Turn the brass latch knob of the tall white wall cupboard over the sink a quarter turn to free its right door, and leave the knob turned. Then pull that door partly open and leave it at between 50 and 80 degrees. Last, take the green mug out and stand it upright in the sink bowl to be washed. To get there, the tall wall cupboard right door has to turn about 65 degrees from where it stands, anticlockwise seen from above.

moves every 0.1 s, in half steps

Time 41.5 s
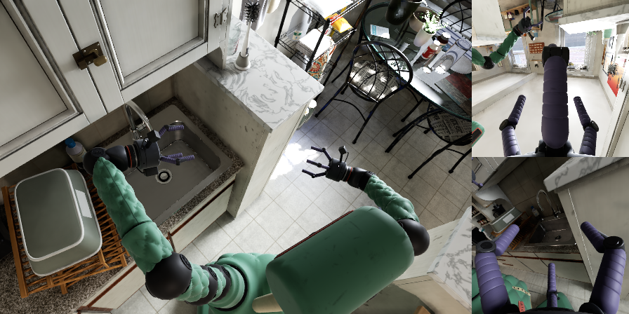C562 R600758390409511539538489592102e643696299 L485700364589523538455539580102e483682271

R501498497 L501498497
R501494497 L501494497
R501486497e501490502 L501486497e498490501
R501474497e501478502 L501474497e498478501
R501462497e502464503 L501462497e498464501
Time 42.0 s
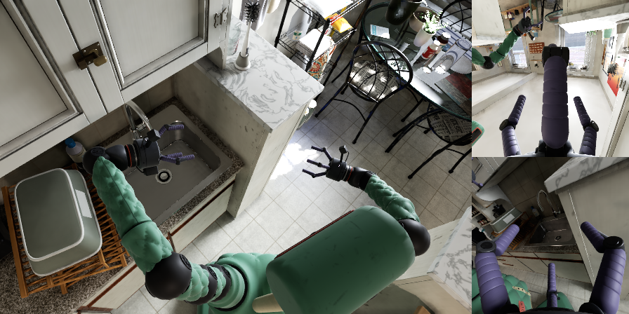C562 R600756390409511539538489592102e643694299 L485698364589523538455539580102e483681271

R501450497e500456500 L501450497e499456503
R501438497e499448498 L501438497e499450503
R501432497e498444497 L500432496e498446501
R501436497e500446500 L500438496e498446501
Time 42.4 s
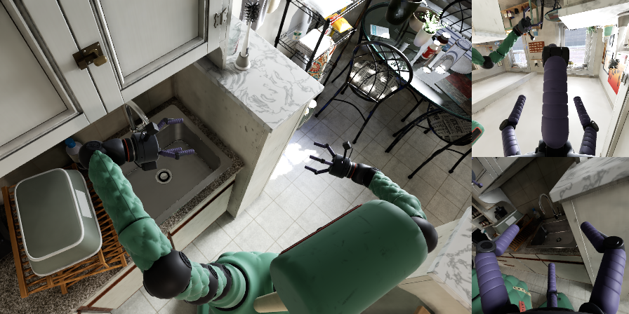C562 R600748390409511539538489592102e642686299 L485689364589523538455539580102e483673271

R501442497e500448500 L501444497e498448501
R499448498e499452503 L501448497e499450503
R499446498e499448503 L501444497e499448503
R501442497e500444504 L500442496e499444503
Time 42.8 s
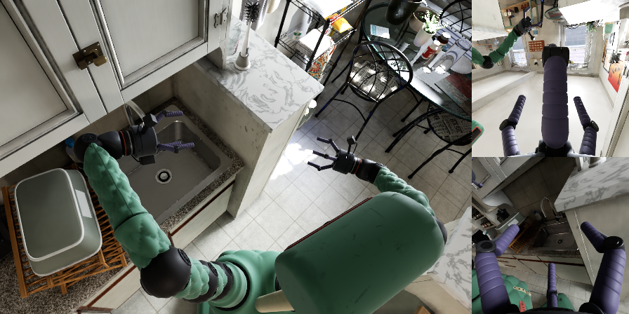C562 R599739390409511539538489592102e642678298 L485681364589523538455539580102e483665271

R502436496e501440502 L500436496e498440501
R501438497e502442503 L501438497e498442501
R499442498e501446502 L502442499e498446501
R499446498e499450503 L502446499e498448501
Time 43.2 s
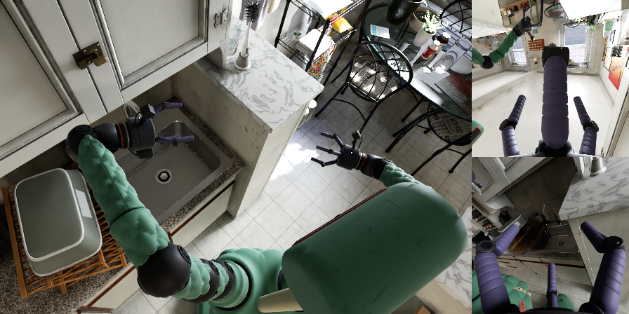C562 R600730390409511539538489592102e642669298 L485671364589523538455539580102e483656271

R501446497e500450504 L501448497e499448503
R502440496e501446502 L500442496e499444503
R502440496e502444503 L500440496e498442501
R501440497e501444502 L500440496e498444501
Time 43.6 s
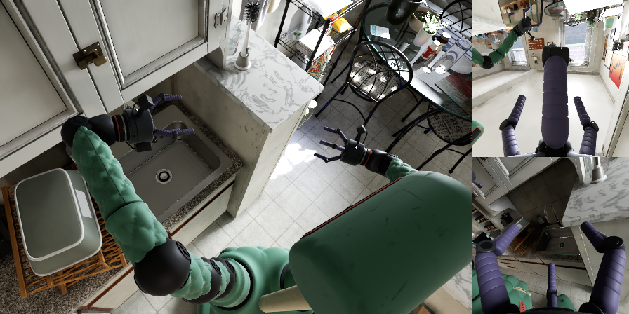C562 R600721390409511539538489592102e642660298 L485663364589523538455539580102e483647271

R499444498e502448503 L501444497e498448501
R499448498e500452504 L501450497e499452503
R501448497e499450503 L501446497e499450503
R500442496e499446503 L502442496e499444503
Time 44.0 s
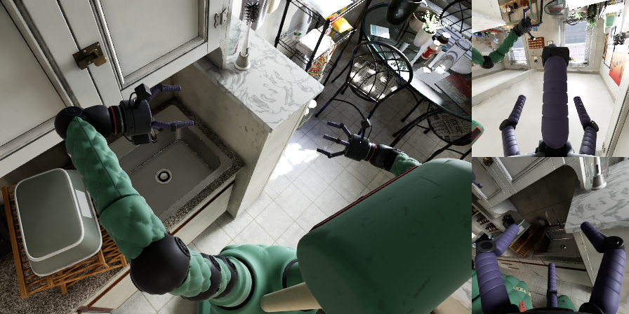C562 R599713390409511539538489592102e642652298 L485655364589523538455539580102e483639271

R502440496e502442503 L501440495e498440501
R501448497e502446508 L501448497e498442501
R501460497e503454510 L499460498e499450503
R499472498e502470508 L499472498e499466503
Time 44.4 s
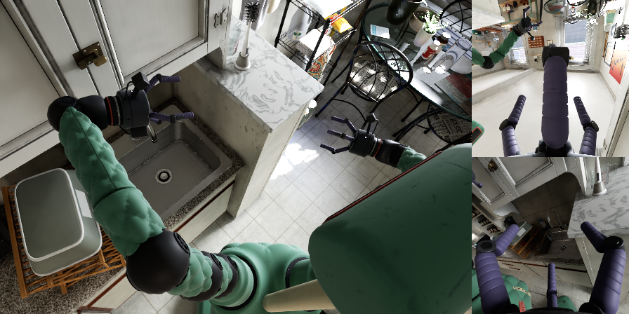C562 R600705390409511539538489592102e642643299 L485646364589523538455539580102e483630271

hold
L501492495
hold
hold
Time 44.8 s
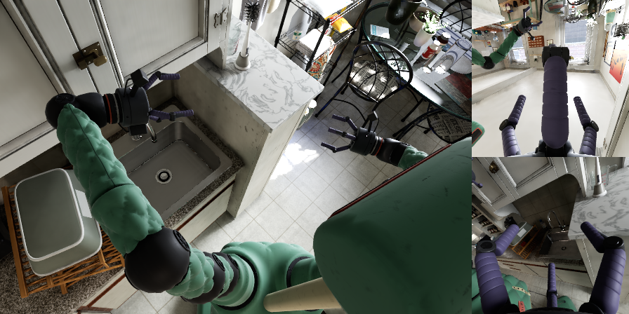C562 R599703390409511539538489592102e643641299 L485645364589523538455539580102e483627271

R501496497
hold
R500494496
R486484492503502498500 L496500498508498505500
R466468485507502496500 L493504500513498511500
R436446475514506492500 L485512502523496519500
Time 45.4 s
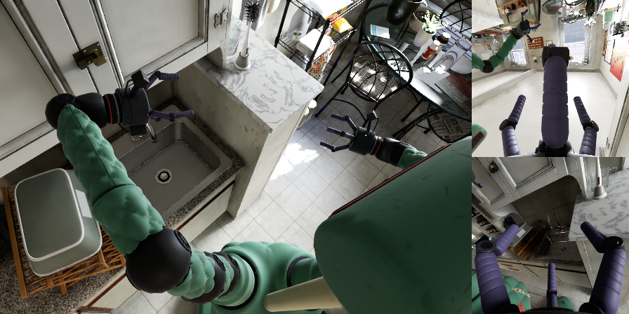C562 R597701389409511540539487591102e641640297 L485646365588525540454534582102e484627270

R412426466518506487500 L478516502531494526500
R395414460521508485500 L473520502536494530500
R388408457523508484500 L469520502535494532500
R387408458523508484500 L470522504535494535500
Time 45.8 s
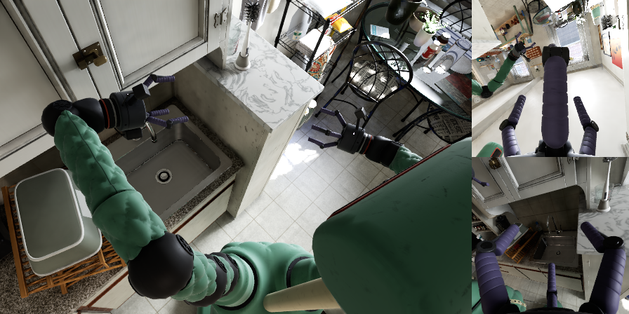C562 R580688384412514546541473587102e635634283 L480649365583530548447511584102e485627269

R386410461521508485500 L470522504536494537500
R386412461521508485500 L470522501534496538500
R383412460521508485500 L469522499532496539500
R382412461523508484500 L467520496532498539500
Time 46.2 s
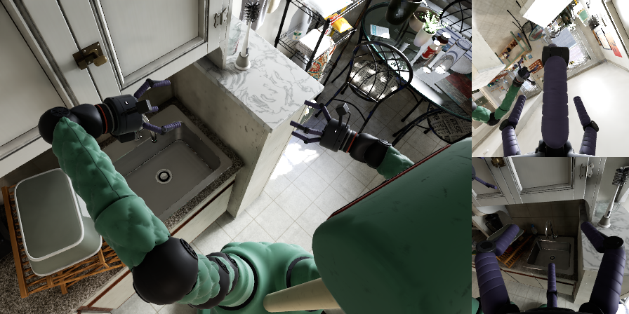C562 R561674378416516551542459581102e634633269 L475653366575536556446483583102e487627267

R380414462521508485500 L465520495531498540500
R378416463521508485500 L462522495529500541500
R377418466522508487500 L464522494527500542500
R376420467522506487500 L461522493526500545500
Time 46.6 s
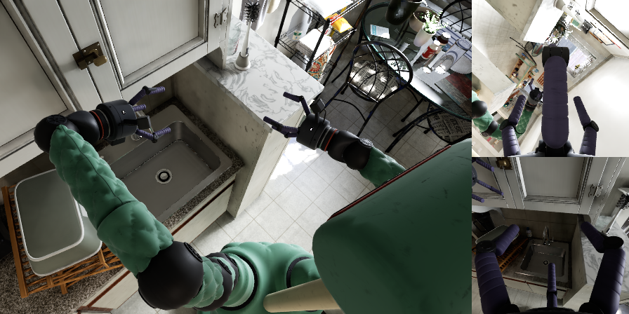C562 R541662373420517557541446574102e637635266 L469657366566542563453458578102e489626265

R374422468522506487500 L462522490525502546500
R371426470521506485500 L461522488525502546500
R367428472521506485500 L460522487522502545500
R364434474520506486500 L458520483520504546500
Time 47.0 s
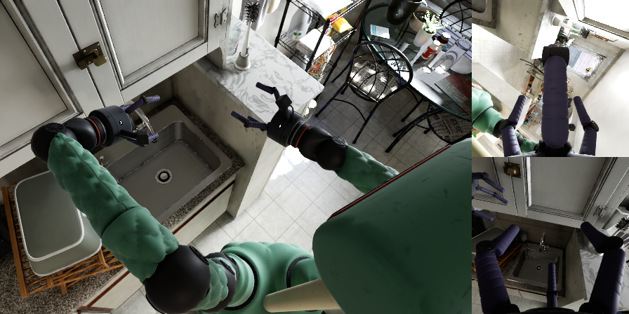C562 R521651369423517562538435565102e634635273 L462661365555548568467438571102e492626264

R363436477521506488500 L457522482519504547500
R361442480522506489500 L457520479517506548500
R358446484522506489500 L456522477514506547500
R357452490523506491500 L458520476512508548500
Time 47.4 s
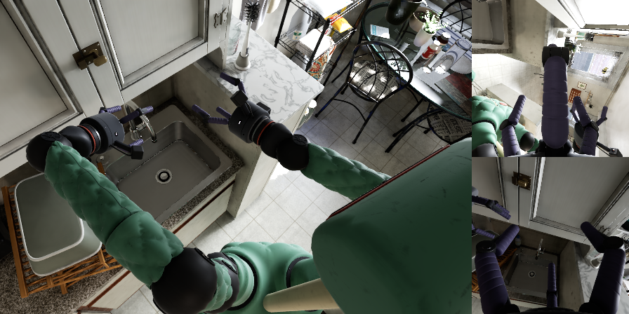C562 R498642367427515566536426557102e621633282 L455665362544554572487425565102e495625263

R354458493521504492500 L457522474512508548500
R351468500522504494500 L456520473511510549500
R351476504521504497500 L457520470508510549500
R351488511521504497500 L457520467506512550500
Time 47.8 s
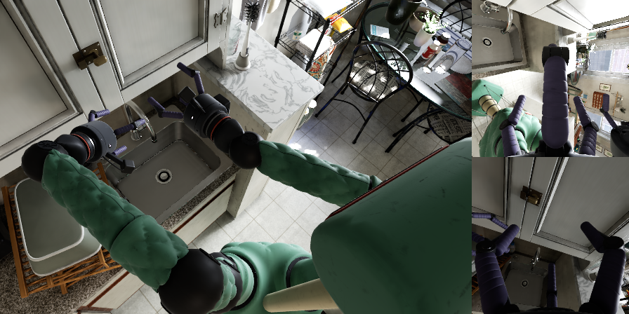C562 R474638368429511569534418547102e601633289 L447669358533560573511421560102e498625262

R354496517521504499500 L458520464503512549500
R364506522520502502500 L456520461503514549500
R379512523516502504500 L458520460501514548500
R403514520515500505500 L464518463499514542500
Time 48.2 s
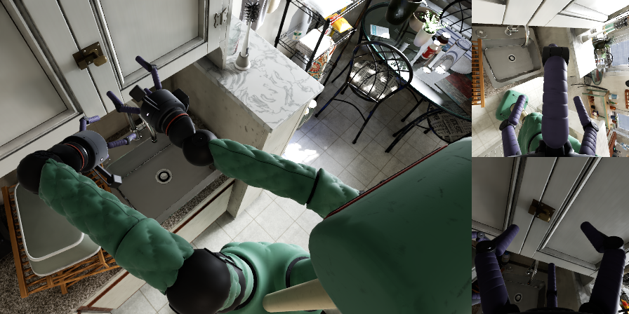C562 R453639372430504571534414539102e579638295 L440673353521566572536426557102e501625262

R427512518512500505500 L472512468498512536500
R455508510 L484506477
R477504504 L494500485498504513500
hold
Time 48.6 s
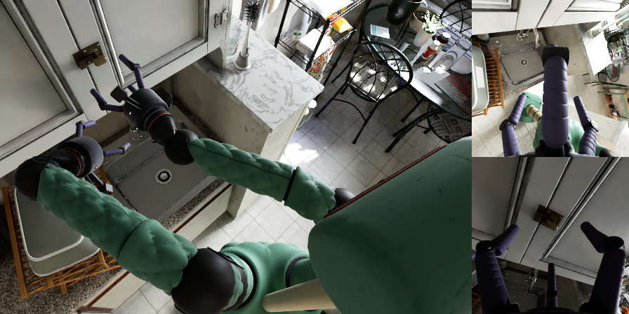C562 R445641374430500572535413535102e570643298 L436675349516569571548432555102e503625262

hold
hold
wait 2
R505496497 L502496496
R507494496 L504494495
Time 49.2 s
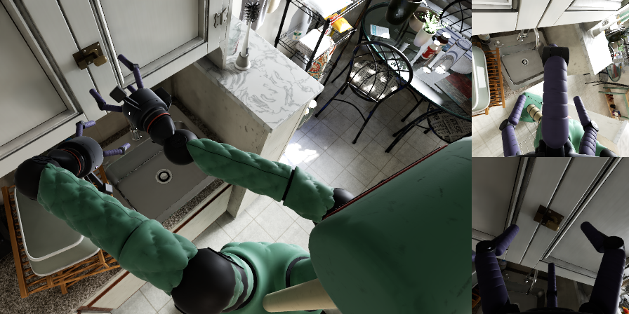C562 R445641374430500571535413535102e569643298 L436674349516569571548432555102e503625262

L506494494
R506494494
hold
hold
R502496496
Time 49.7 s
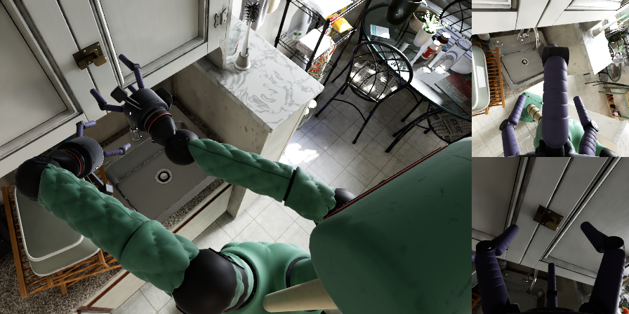C562 R445640374430500571536413535102e569643298 L437674349516569571548432555102e503625262

R502496496500500500460
R496496505500500500460
R488496514500500500460
R476498526
R467498534501500502460
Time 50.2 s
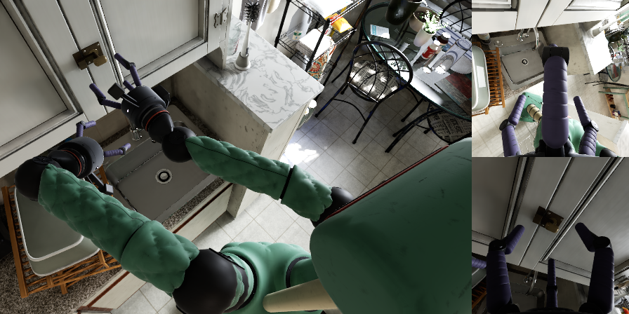C562 R443640376430500571535413535079e567643299 L437674349516569571548432555102e503625262

R462498539501500502466
R461498540
R467498534
R472496528
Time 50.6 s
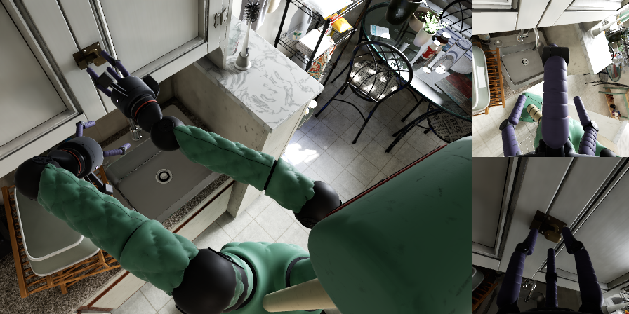C562 R436641382430500571536413535046e559647304 L436674349516569571548432555102e503625262

R484496516
hold
hold
R503498498
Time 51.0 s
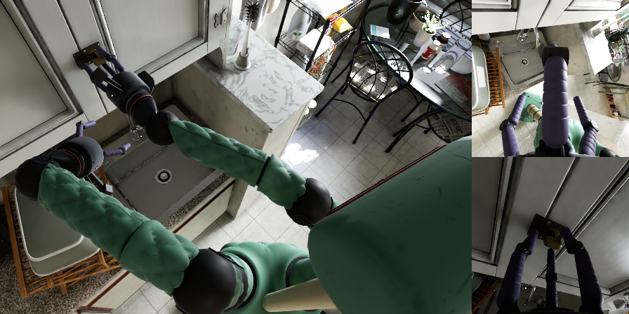C562 R434640385430500571536413535045e556648305 L437674349516569571548432555102e503625262

hold
hold
R502496496500500500460
R502496496500500500460
R502496496500500500460
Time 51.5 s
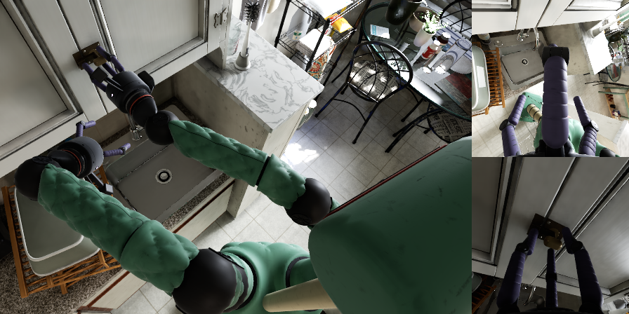C562 R434641385430500571536413535046e556648306 L437674349516569571548432555102e503625262

hold
R505496497
R505496497500500500460
R505496497500500500473
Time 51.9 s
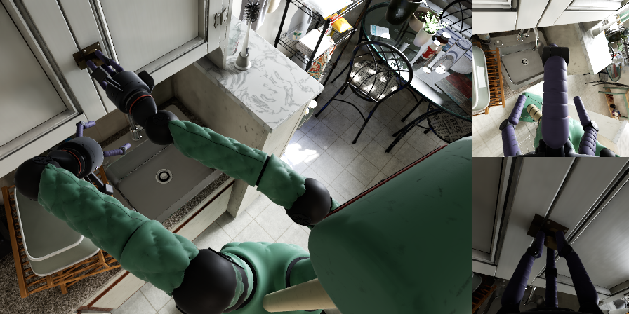C562 R434641385430500571536413535022e556648306 L437674349516569571548432555102e503625262

hold
hold
hold
R504496495498500504500
R504496495488500512500
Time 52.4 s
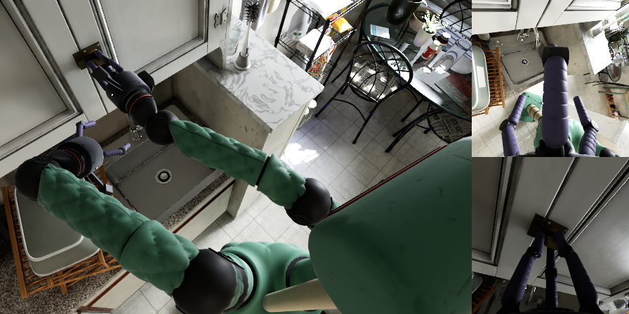C562 R434641385430500571536414536022e556648306 L437674349516569571548432555102e503625262

R503494498476500526500
R503494498455500545500
R503492498437500563500e493526500
R506492499423500578500
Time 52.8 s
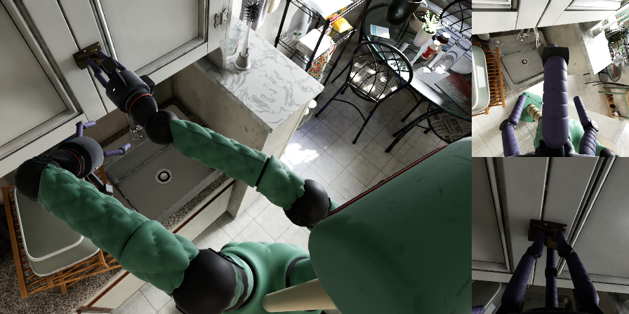C562 R434640385430500571555437554022e556650306 L437674349516569571548432555102e503625262

R506492499415500585500
R506492499413500589500
R507492500415500588500
R507494500417500584500
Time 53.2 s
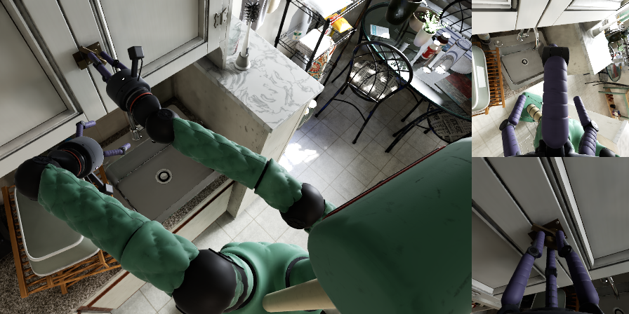C562 R434639386430500571571499570022e555655305 L437674349516569571548432555102e503625262

R507494500425500577500
R507494500437500563500
R506496499454500548500
hold
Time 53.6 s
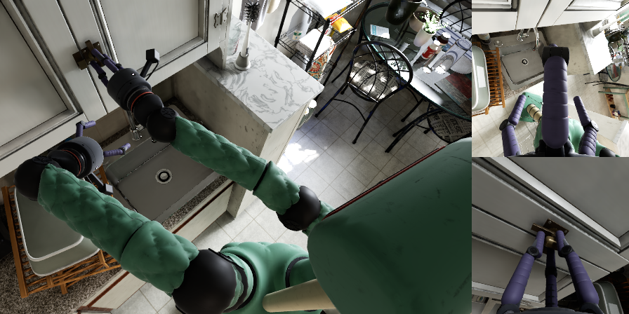C562 R434639386430500571563546562022e554659305 L437674349516569571548432555102e503625262

R505496497488500514500
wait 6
R505496497
hold
hold
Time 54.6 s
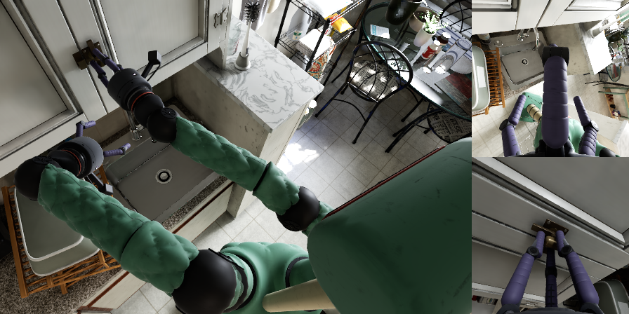C562 R435639386430500571561550561022e554660305 L437674349516569571548432555102e503625262

R516496488500498500500
R529496478500494500500
R548496463500486500500
R565496452500482500500
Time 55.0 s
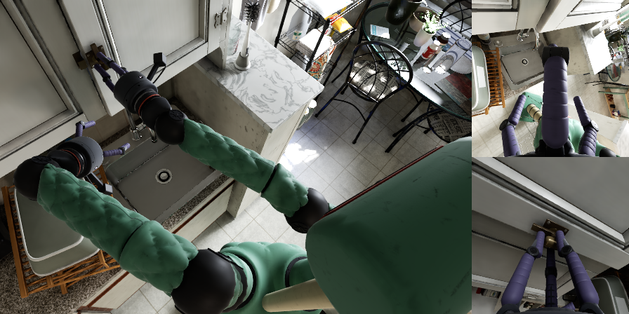C562 R439639383426500568559550564022e559658304 L436674349516569571548432555102e503625262

R582496442500476500500
R595496437500472500500
R608496436500470500500
R617496435500468500500
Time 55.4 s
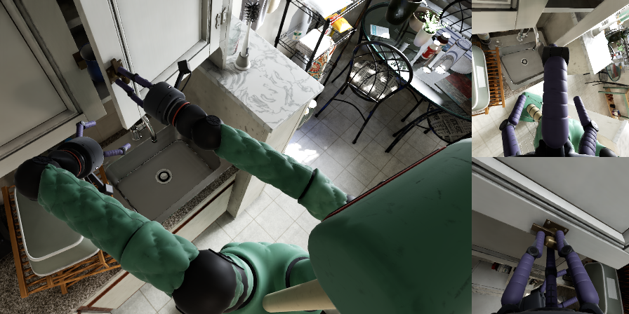C562 R453639373416500555547550573022e578652299 L437674349516569571548432555102e503625262

R625494440500466500500
R630494444500466500500
R634494451500466500500
R637494456501466502500
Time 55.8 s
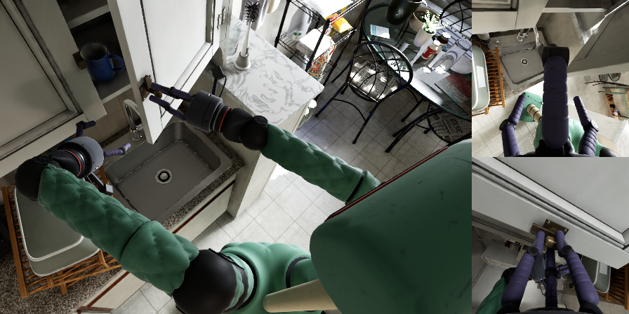C562 R474639364407500536532550581022e600643293 L437674349516569571548432555102e503625262

R639494464501466502500
R642496469501466502500
R644496475501466502500
R643496483500466500500
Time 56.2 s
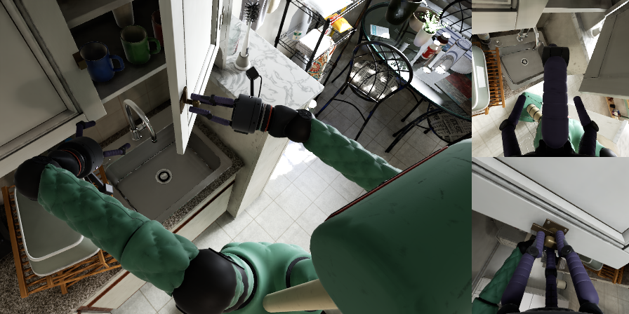C562 R496639359401500517514550585022e617639288 L437674349516569571548432555102e503625262

R643496490500466500500
R642496497500466500500
R642496504500466500500
R643496510500466500500
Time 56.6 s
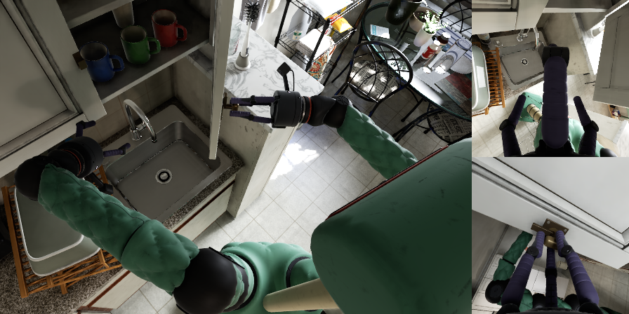C562 R518639360400500496497550587022e624638287 L437674349516569571548432555102e503625262

R641496519500464500500
R641496526500464500500
R631496529500468500500
R617496528499470503500
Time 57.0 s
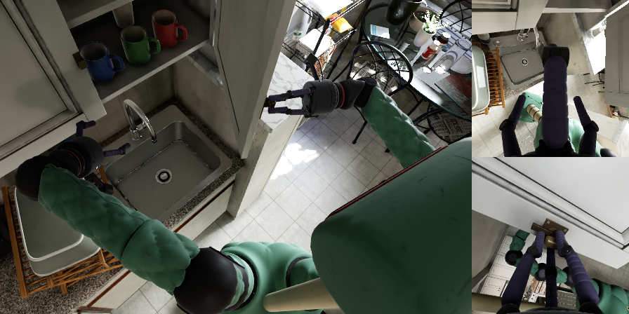C562 R540639364403501476480550584022e625637294 L437674349516569571548432555102e503625262

R593496524499478503500
R570496519498482501500
R546496510
R524496502500494500500
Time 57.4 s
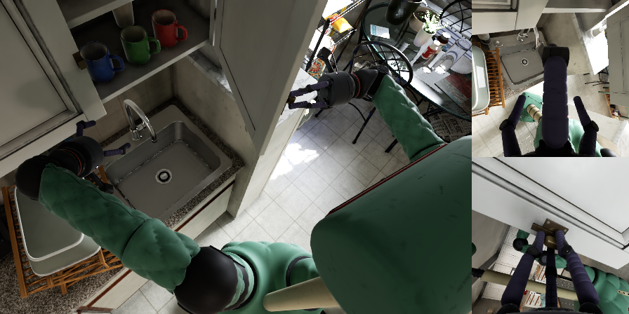C562 R550639368406500467471550582022e626638301 L437674349516569571548432555102e503625262

hold
R506496494
hold
hold
R506496494500500500540 L515490517502496503500
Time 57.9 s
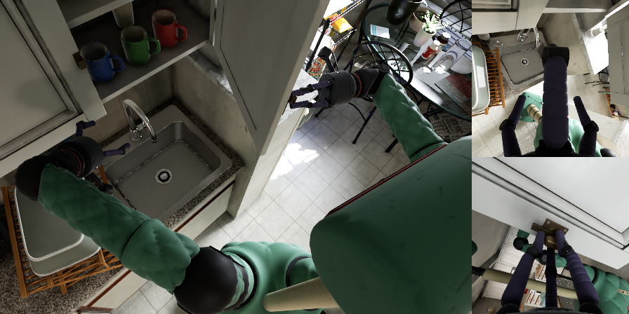C562 R551639368406500467471550582022e626639302 L437674349516569571548432555102e503625262

R506496494500500500540 L526484540503494505500
R505496492500500500540 L543476570506490510500
R506496494500500500540 L556470590507486512500
R512496497500502500540 L564464604509484515500
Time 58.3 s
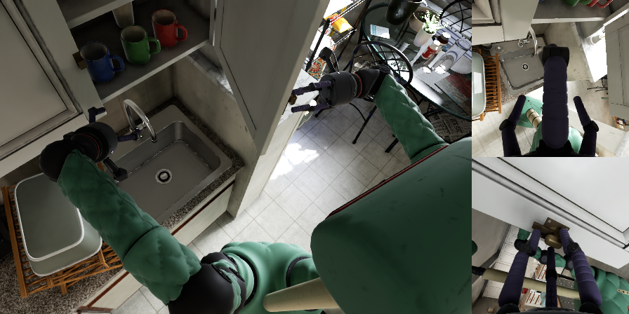C562 R551639367406500467471550582046e626638302 L443671360508568573548433557102e502626256

R521498504500504500537 L563460611507482517500
R536498514500506500500e506508499 L564458616508482518500
R551498519500510500500 L567456616508482518500
R563498523500514500500 L569454617508480518500
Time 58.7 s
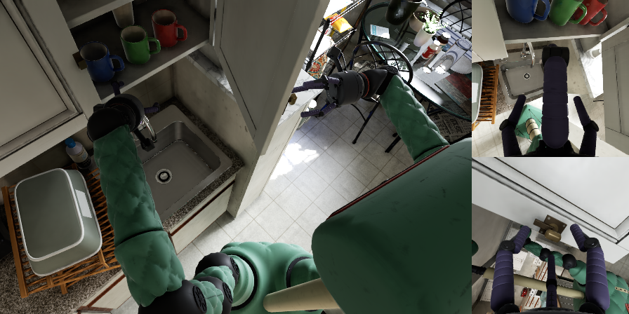C562 R557639370404500470474550583074e627639302 L452666379494566574549437560102e491629252

R569498522500520500500 L573452615508480518500
R570496524500524500500 L573452615508480521500
R567496523500526500500 L572452611506480522500
R558496519500524500500 L566456600505482520500
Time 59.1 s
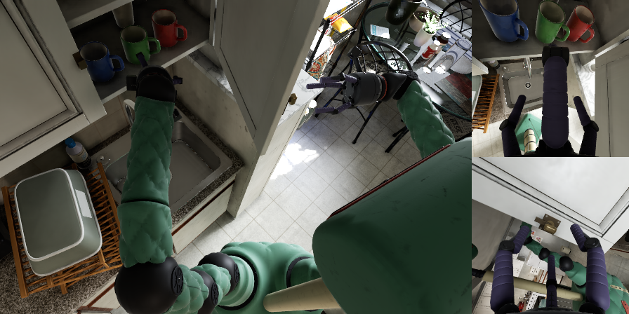C562 R566639374402500481484550585074e630639298 L462660395481564574549440564102e481630262

R546498515500520500500 L558460586504482519500
R530498508 L544468567504486514500
L534474550502488511500
L521484527
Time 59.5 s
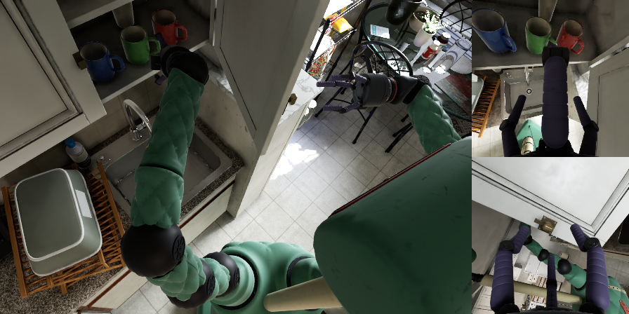C562 R572639376401500490491550586074e631639295 L471655408468561573548444568102e480630276

R500496496502502499500
hold
L501496497501500502500
hold
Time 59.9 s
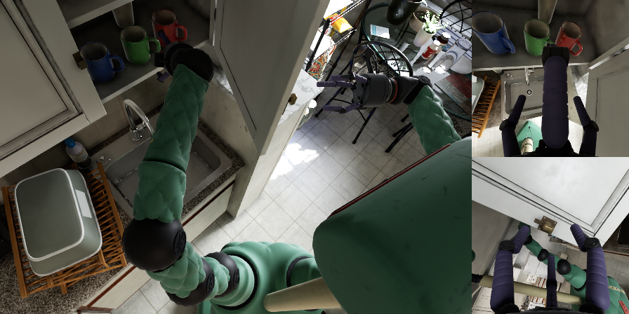C562 R572639376400500491492550586074e632639294 L472654409467560573548444568102e481630279

hold
hold
hold
hold
R498498497 L497498495
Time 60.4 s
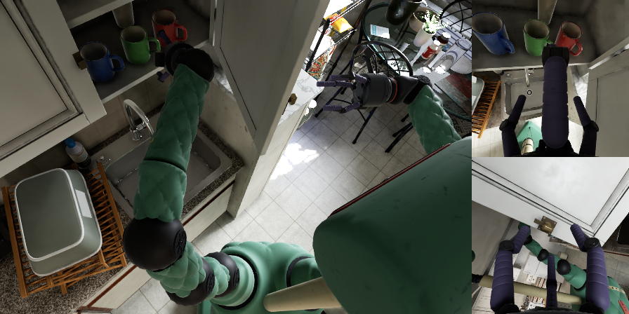C562 R572639376400500491492550586074e632639294 L472654410467560573548445568102e481630279

R496498498
hold
hold
hold
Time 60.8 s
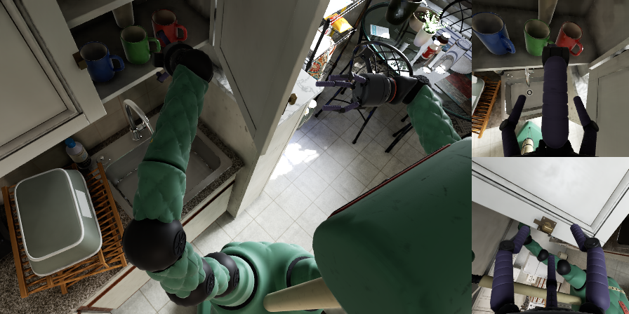C562 R572639376400500491492550586074e631639294 L472654409467560573548445568102e481630279

hold
L493500504501492497460
L484502512501484495460
L470508525502472492460
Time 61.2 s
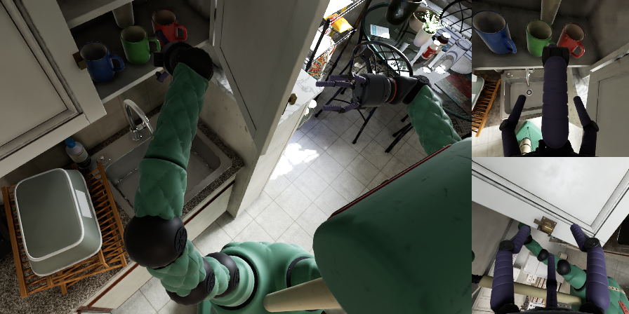C562 R572639376400500491492550586074e631639294 L470655411464561571544444570102e481630280

R501498497 L462510534503464489500
L455512538504458486500
L453514539504454486460
L451514538504454486470
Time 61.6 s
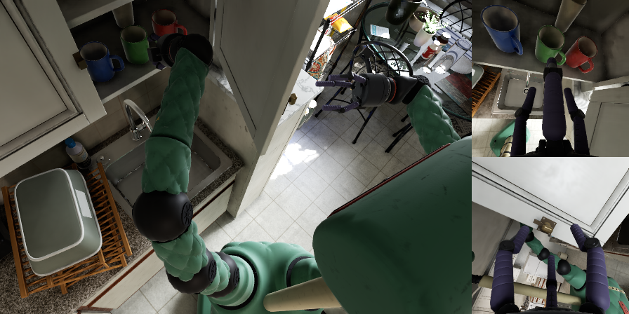C562 R572639377400500491492550586074e631639294 L463658417454563562522440577062e483630291

L448514538504454486500
L444514538505454488500
L444516538502454487500
L440518540502454487500
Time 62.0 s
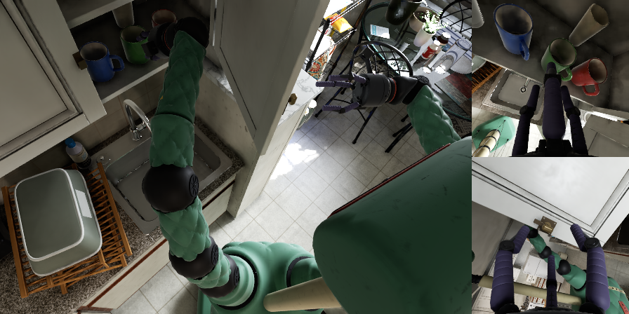C562 R572639376400500491492550586074e631639294 L454660424444566550498439579046e485633305

L440518540502454487500
L441516535503458489500
L446516530504464491500
L453510523503472494500
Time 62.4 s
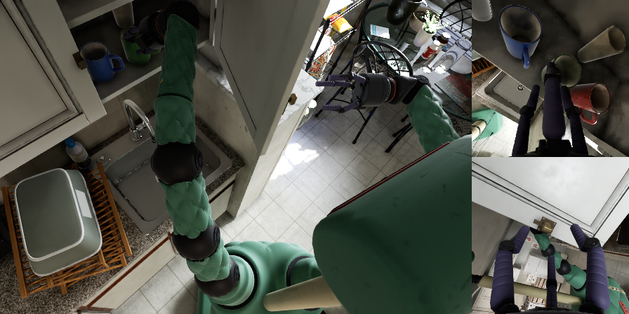C562 R572639377400500491492550586074e631639294 L445664430439570537476439575046e486639320

L463508515503478494500
hold
L489500502
hold
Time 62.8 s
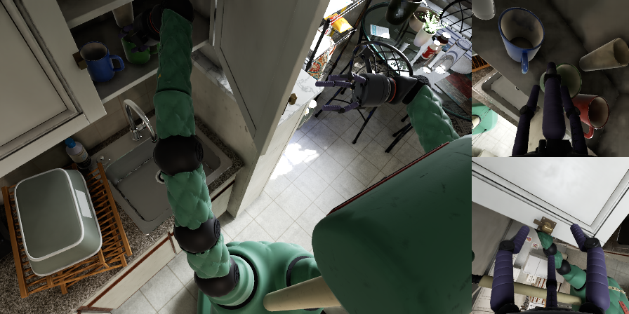C562 R572639376400500491492550586074e631638294 L441665432438571533469439573046e486643327

hold
hold
hold
L492512502
L482528508498498501500
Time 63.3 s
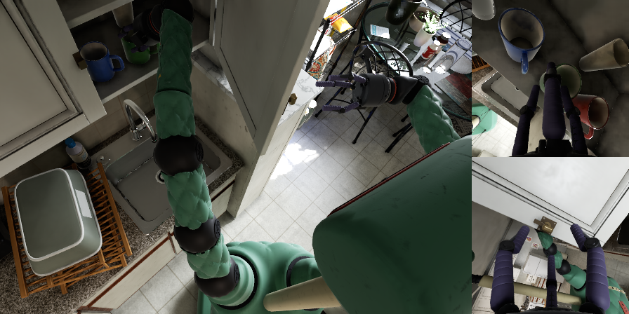C562 R572639376400500491492550586074e631639294 L441665432438571533469439573046e486643327

L470546513
L464554517
L465548516
L472540512501500502500
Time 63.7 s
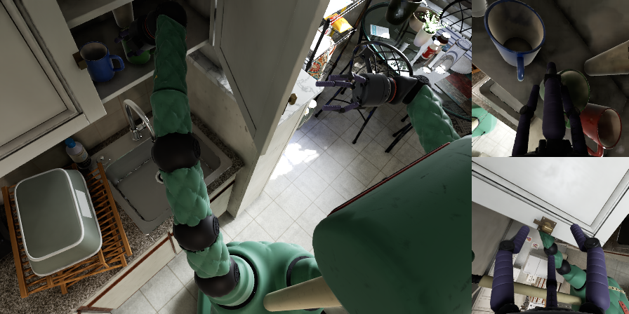C562 R572639376400500491492550586074e631639294 L436673435437571532468439573046e484646330

L482522506
hold
L499500498
hold
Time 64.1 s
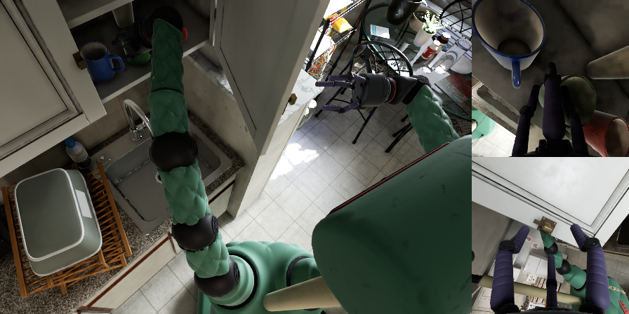C562 R572639376400500491492550586074e631638294 L433676437437570532469439573046e483647330

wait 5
L502496496
L502496496
hold
L502496496
hold
hold
L502496496500500500460
L501496497500500500460
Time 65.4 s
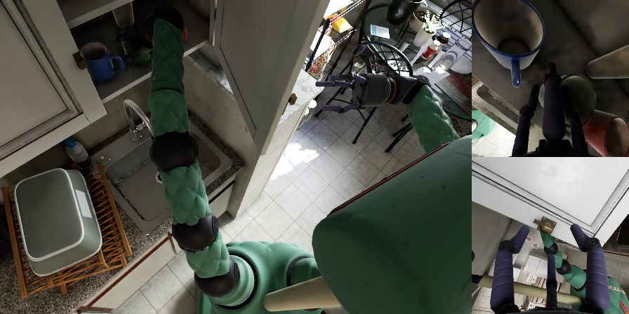C562 R572639376400500491492550586074e631639294 L434676437437570532469439573046e483647330

L501496497500500500460
hold
L501496495500500500463
L501496495
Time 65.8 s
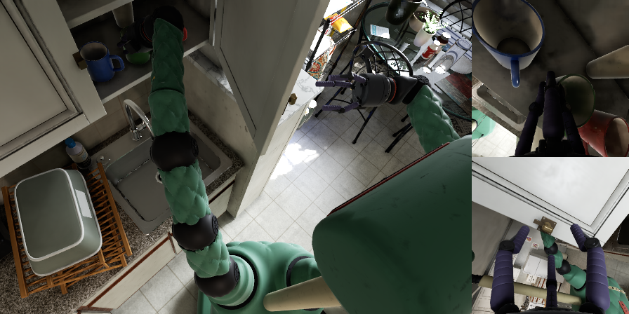C562 R572639376400500491492550586074e631638294 L434676437437570532469439573015e483647331

hold
hold
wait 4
L501496495
L503490494
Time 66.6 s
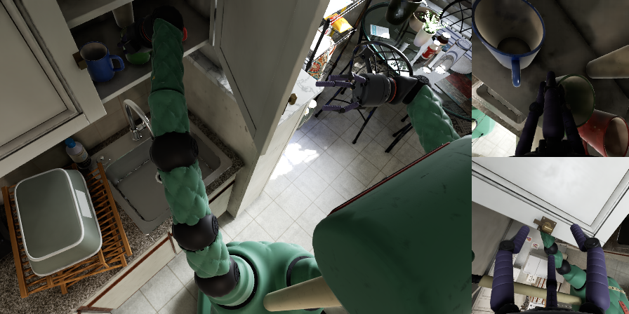C562 R572639376400500491492550586074e631638294 L434676437437571533469439572014e483647330

L507482491
L509470488
L511462487
L512460486
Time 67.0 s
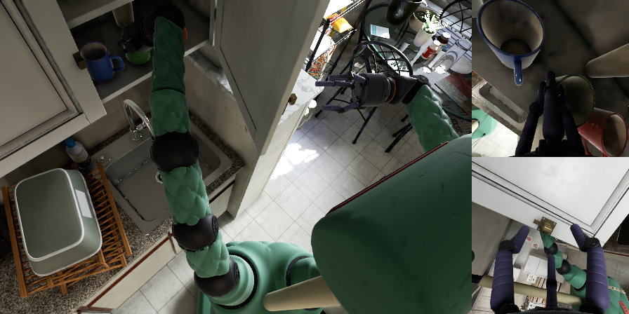C562 R571639377400500491492550586074e631639294 L435674436437571532469439573014e483646330

L511468487
hold
hold
hold
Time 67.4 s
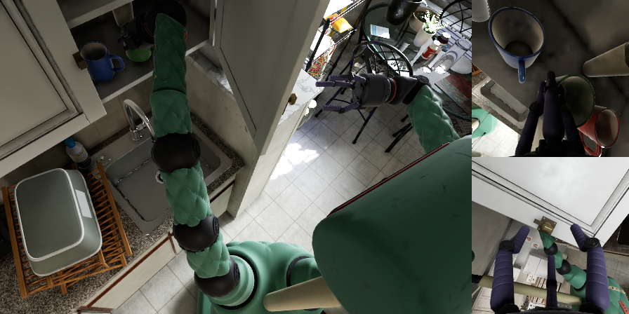C562 R572639376400500491492550586074e631638294 L436670434437571532469439573014e484646329

L502494496502500499500
hold
L503494494
L513494483502504499500
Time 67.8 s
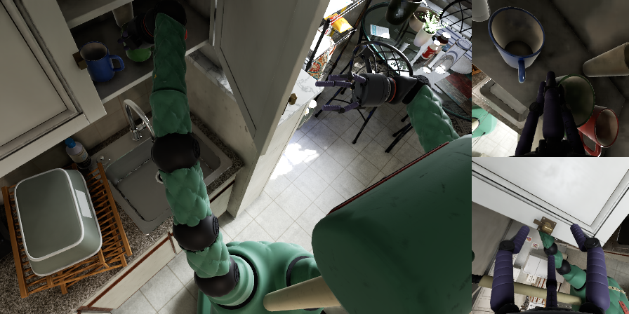C562 R572639376400500491492550586074e631638294 L436670434437571532469439573014e484645329

L525492471503510501500
L544488453504518500500
L561488434503526498500
L576488413503534498500e491438371
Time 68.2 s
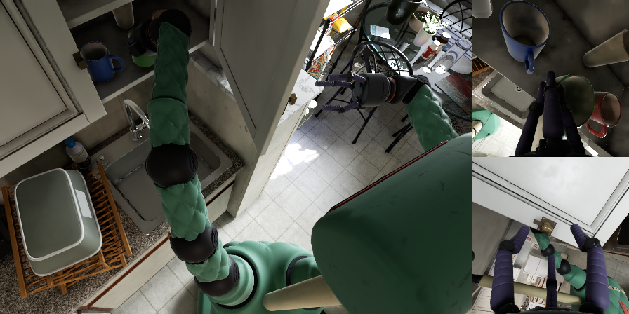C562 R572639376400500490492550586074e631638294 L442669428440570540477438575014e483639318

L586492398503540498500
L589500387502544499500
L583514386501546497500
L571546400499548498500
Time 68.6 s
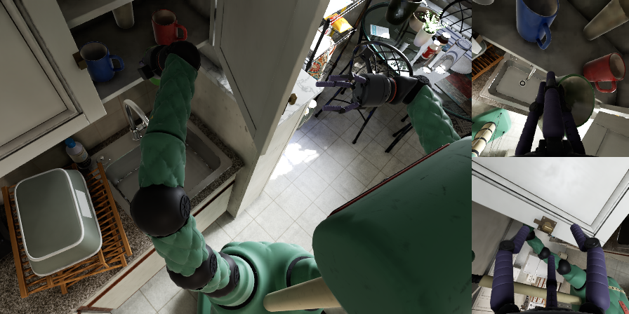C562 R572639376400500490492550586074e631639294 L456670411452569554495437577014e481631293

L554582422499546498500
L533614453499542498500
L517634478499538498500
L508640493499534498500
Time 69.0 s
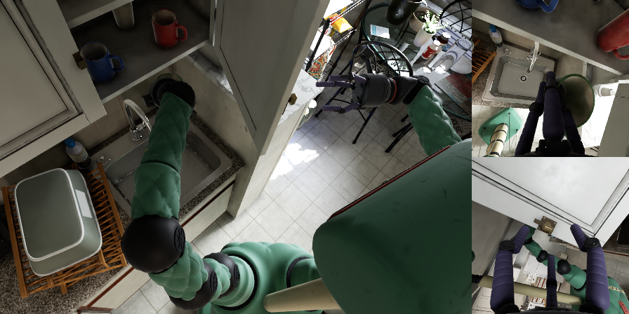C562 R572639376400500491492550586074e631639294 L461688403465569563513437577014e480631279

L503642501500532500500
L501642502500532500500
L501642502500530500500
L499644503500530500500
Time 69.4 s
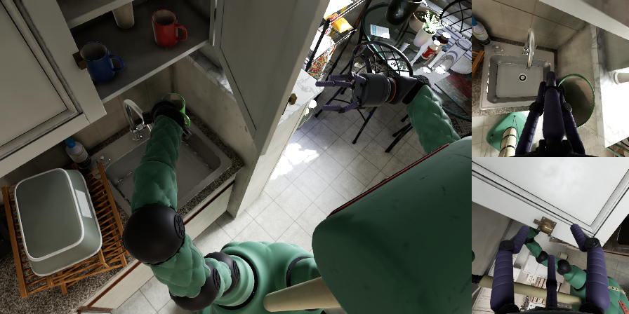C562 R572639376400500491492550586074e631639294 L461712405476569568527437573014e480633282

L499644503502530499500
L500644504501532497500
L500644504499532498500
L500644504499532498500
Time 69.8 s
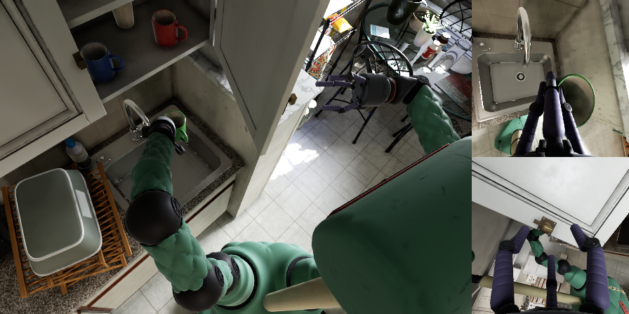C562 R572639376400500491492550586074e631639294 L461735406489570571539437567014e478640291

L499644505500532500500
L499644505500532500500e480598561
L500644507501532502500e475602564
L500644507500532500500e466602569
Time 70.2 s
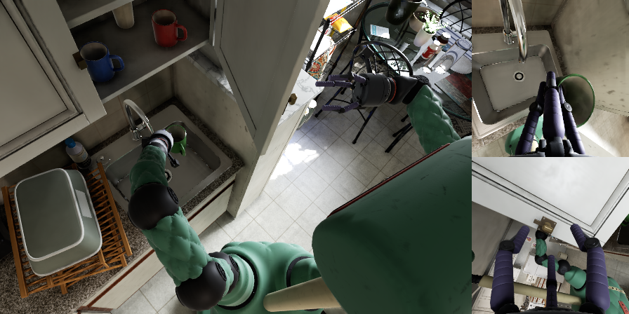C562 R572639376400500491492550586074e631638294 L460759408502570572550437560014e475654301

L501644509500532500500e459602573
L499644510500534500500e453604574
L499644510500534500500
L499644510502534499500
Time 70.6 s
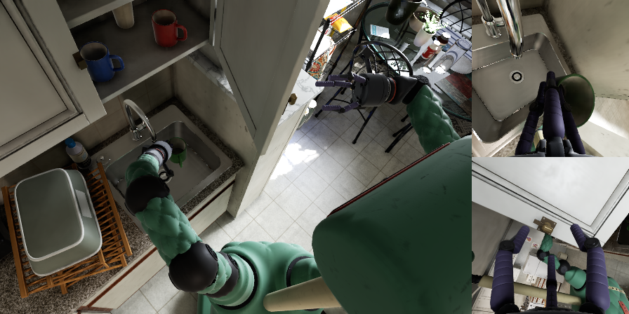C562 R572639376400500491492550586074e631638294 L460783410515570570560437549014e468670312

L499644510502534499500
L500644512501532502500
L501644509501532502500
L501646509501528502500e465636555
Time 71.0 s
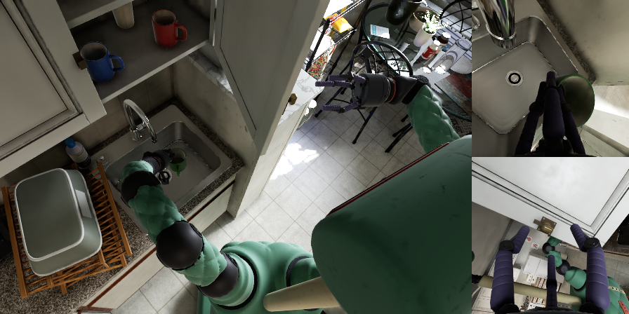C562 R571639376400500491492550586074e631638294 L460806412528569567568437537014e460689323

L500646507500524500500e471642550
L501646506500520500500e481644542
L500644504500516500500
L501646502499512503500
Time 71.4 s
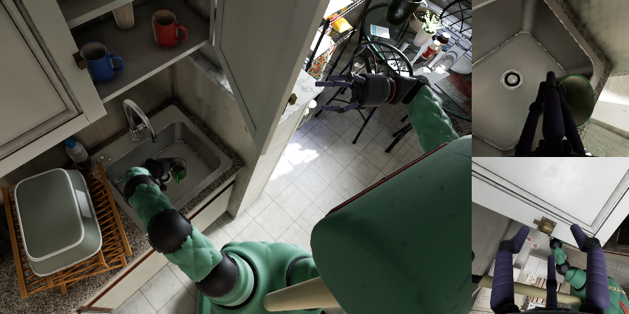C562 R571639376400500491492550586074e631639294 L460830413536569563572437528014e456711330

L501646502
L500646500
L500644500500500500500
L501634497e519646505
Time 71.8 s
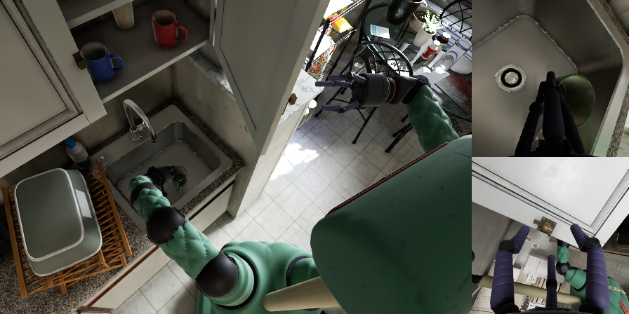C562 R571639376400500491492550586074e631639294 L460853414537569562573437526014e455733334

L501620497e527636498
L501600497
L501580497
L502558499
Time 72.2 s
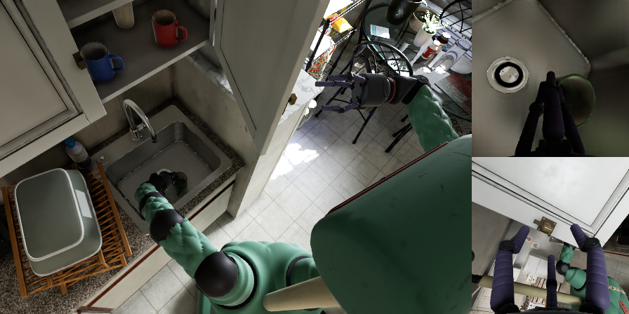C562 R571639376400500491492550586074e631638294 L461870414538569562573437526014e459753333

L501540497
L499526498
L499516498
hold
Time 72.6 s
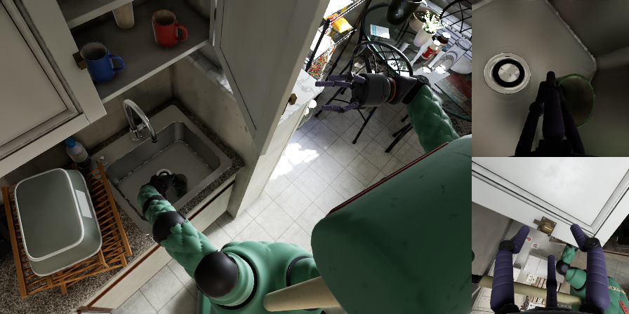C562 R571639376400500491492550586074e631638294 L460875414537569562573437527014e461760333

hold
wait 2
L503502498501500502540
L503502498501500502540
L503502498501500502540
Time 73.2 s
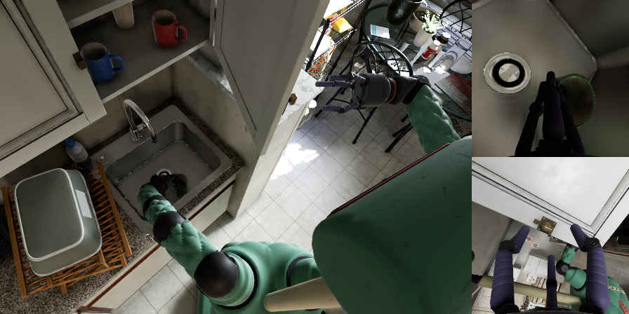C562 R572639376400500491492550586074e631638294 L460875414537570561573437527014e461760333

L503502498501500502540
L503500498501500502540
L501496497501500502536
hold
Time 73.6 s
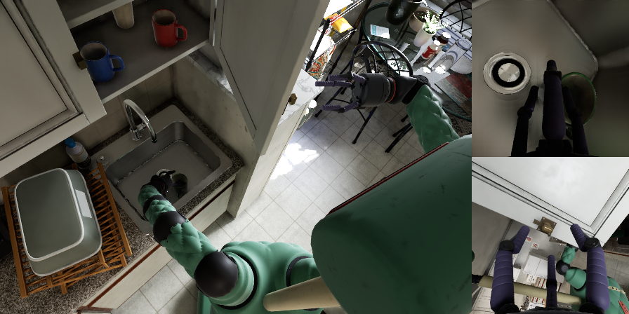C562 R571639377400500491492550586074e631639294 L460875414537570562573438527054e461760333

hold
hold
L502496499
hold
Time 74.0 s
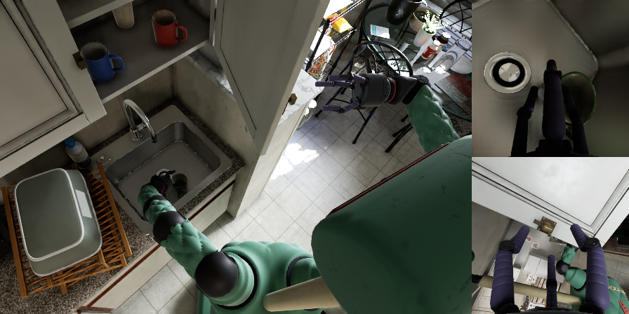C562 R571639376400500491492550586074e631638294 L460875414536570562574438527056e461760333

hold
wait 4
L501494497
L500488496
L498478492
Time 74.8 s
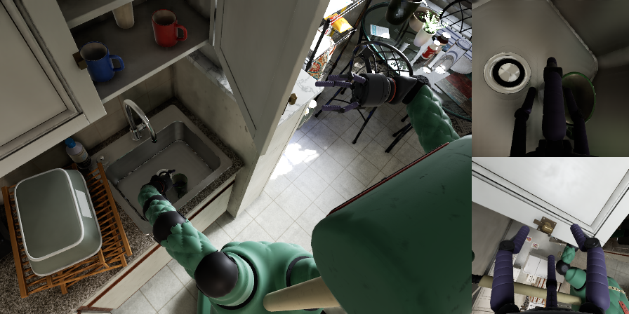C562 R572639376400500491492550586074e631638294 L460875414537570562574438527062e461760333

L495464487
L492448482
L491428477
L489408478
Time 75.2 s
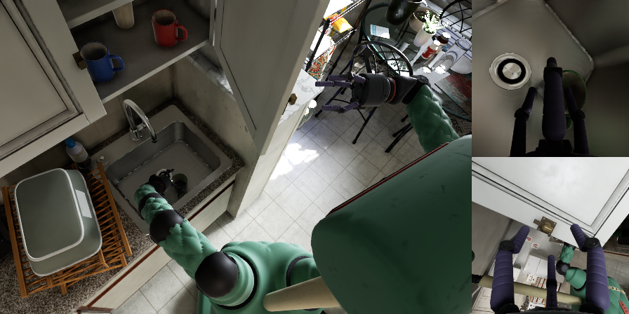C562 R571639376400500491492550586074e631638294 L459869412536570562574438527062e458751332

L492396482e477398493
L497390488e484396493
L500388493e490394492
L502390496
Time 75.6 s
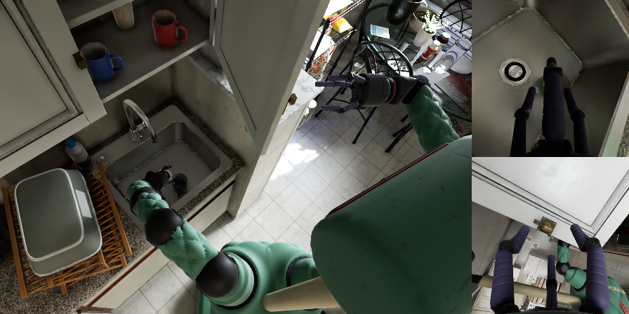C562 R571639376400500491492550586074e631639294 L458852409536570562574438527062e455734331

L502402496
L503420498
L503446498
hold
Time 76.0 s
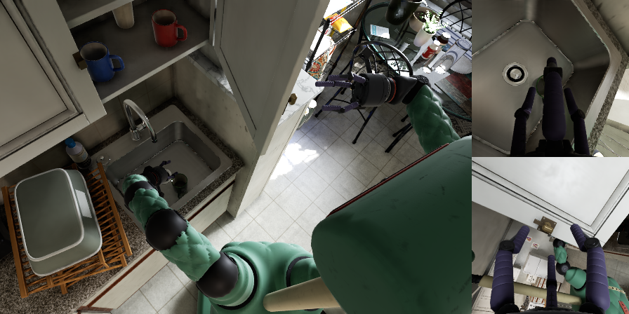C562 R572639376400500490492550586074e631639294 L458839409536570562574438527062e454721330

hold
hold
hold
hold
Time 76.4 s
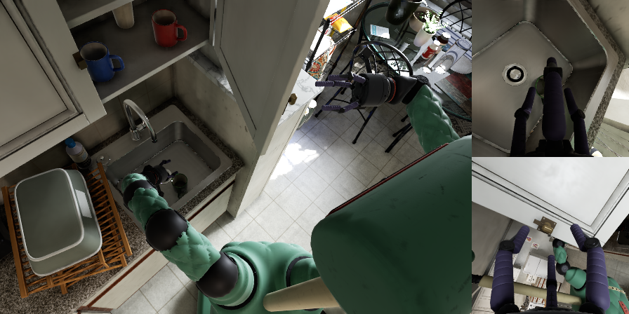C562 R571639376400500491492550586074e631639294 L458838409536570562574438527062e454720330

hold
hold
hold
hold
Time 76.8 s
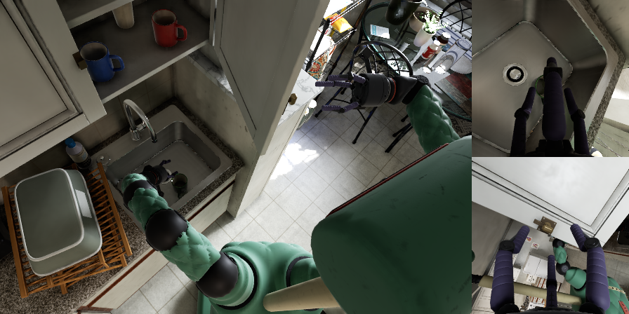C562 R571639376400500491492550586074e631639294 L458838409536570562574438527062e453720330

hold
hold
hold
hold
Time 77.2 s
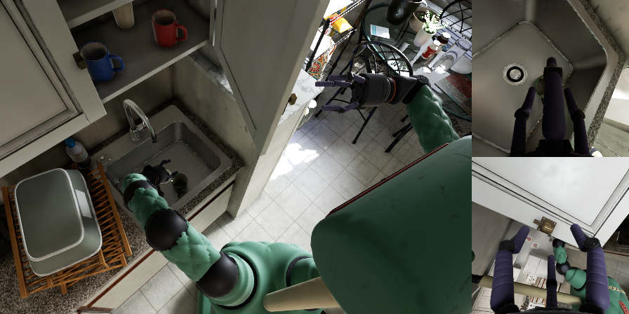C562 R571639376400500491492550586074e631639294 L458838409536570562574438527062e453720330

done
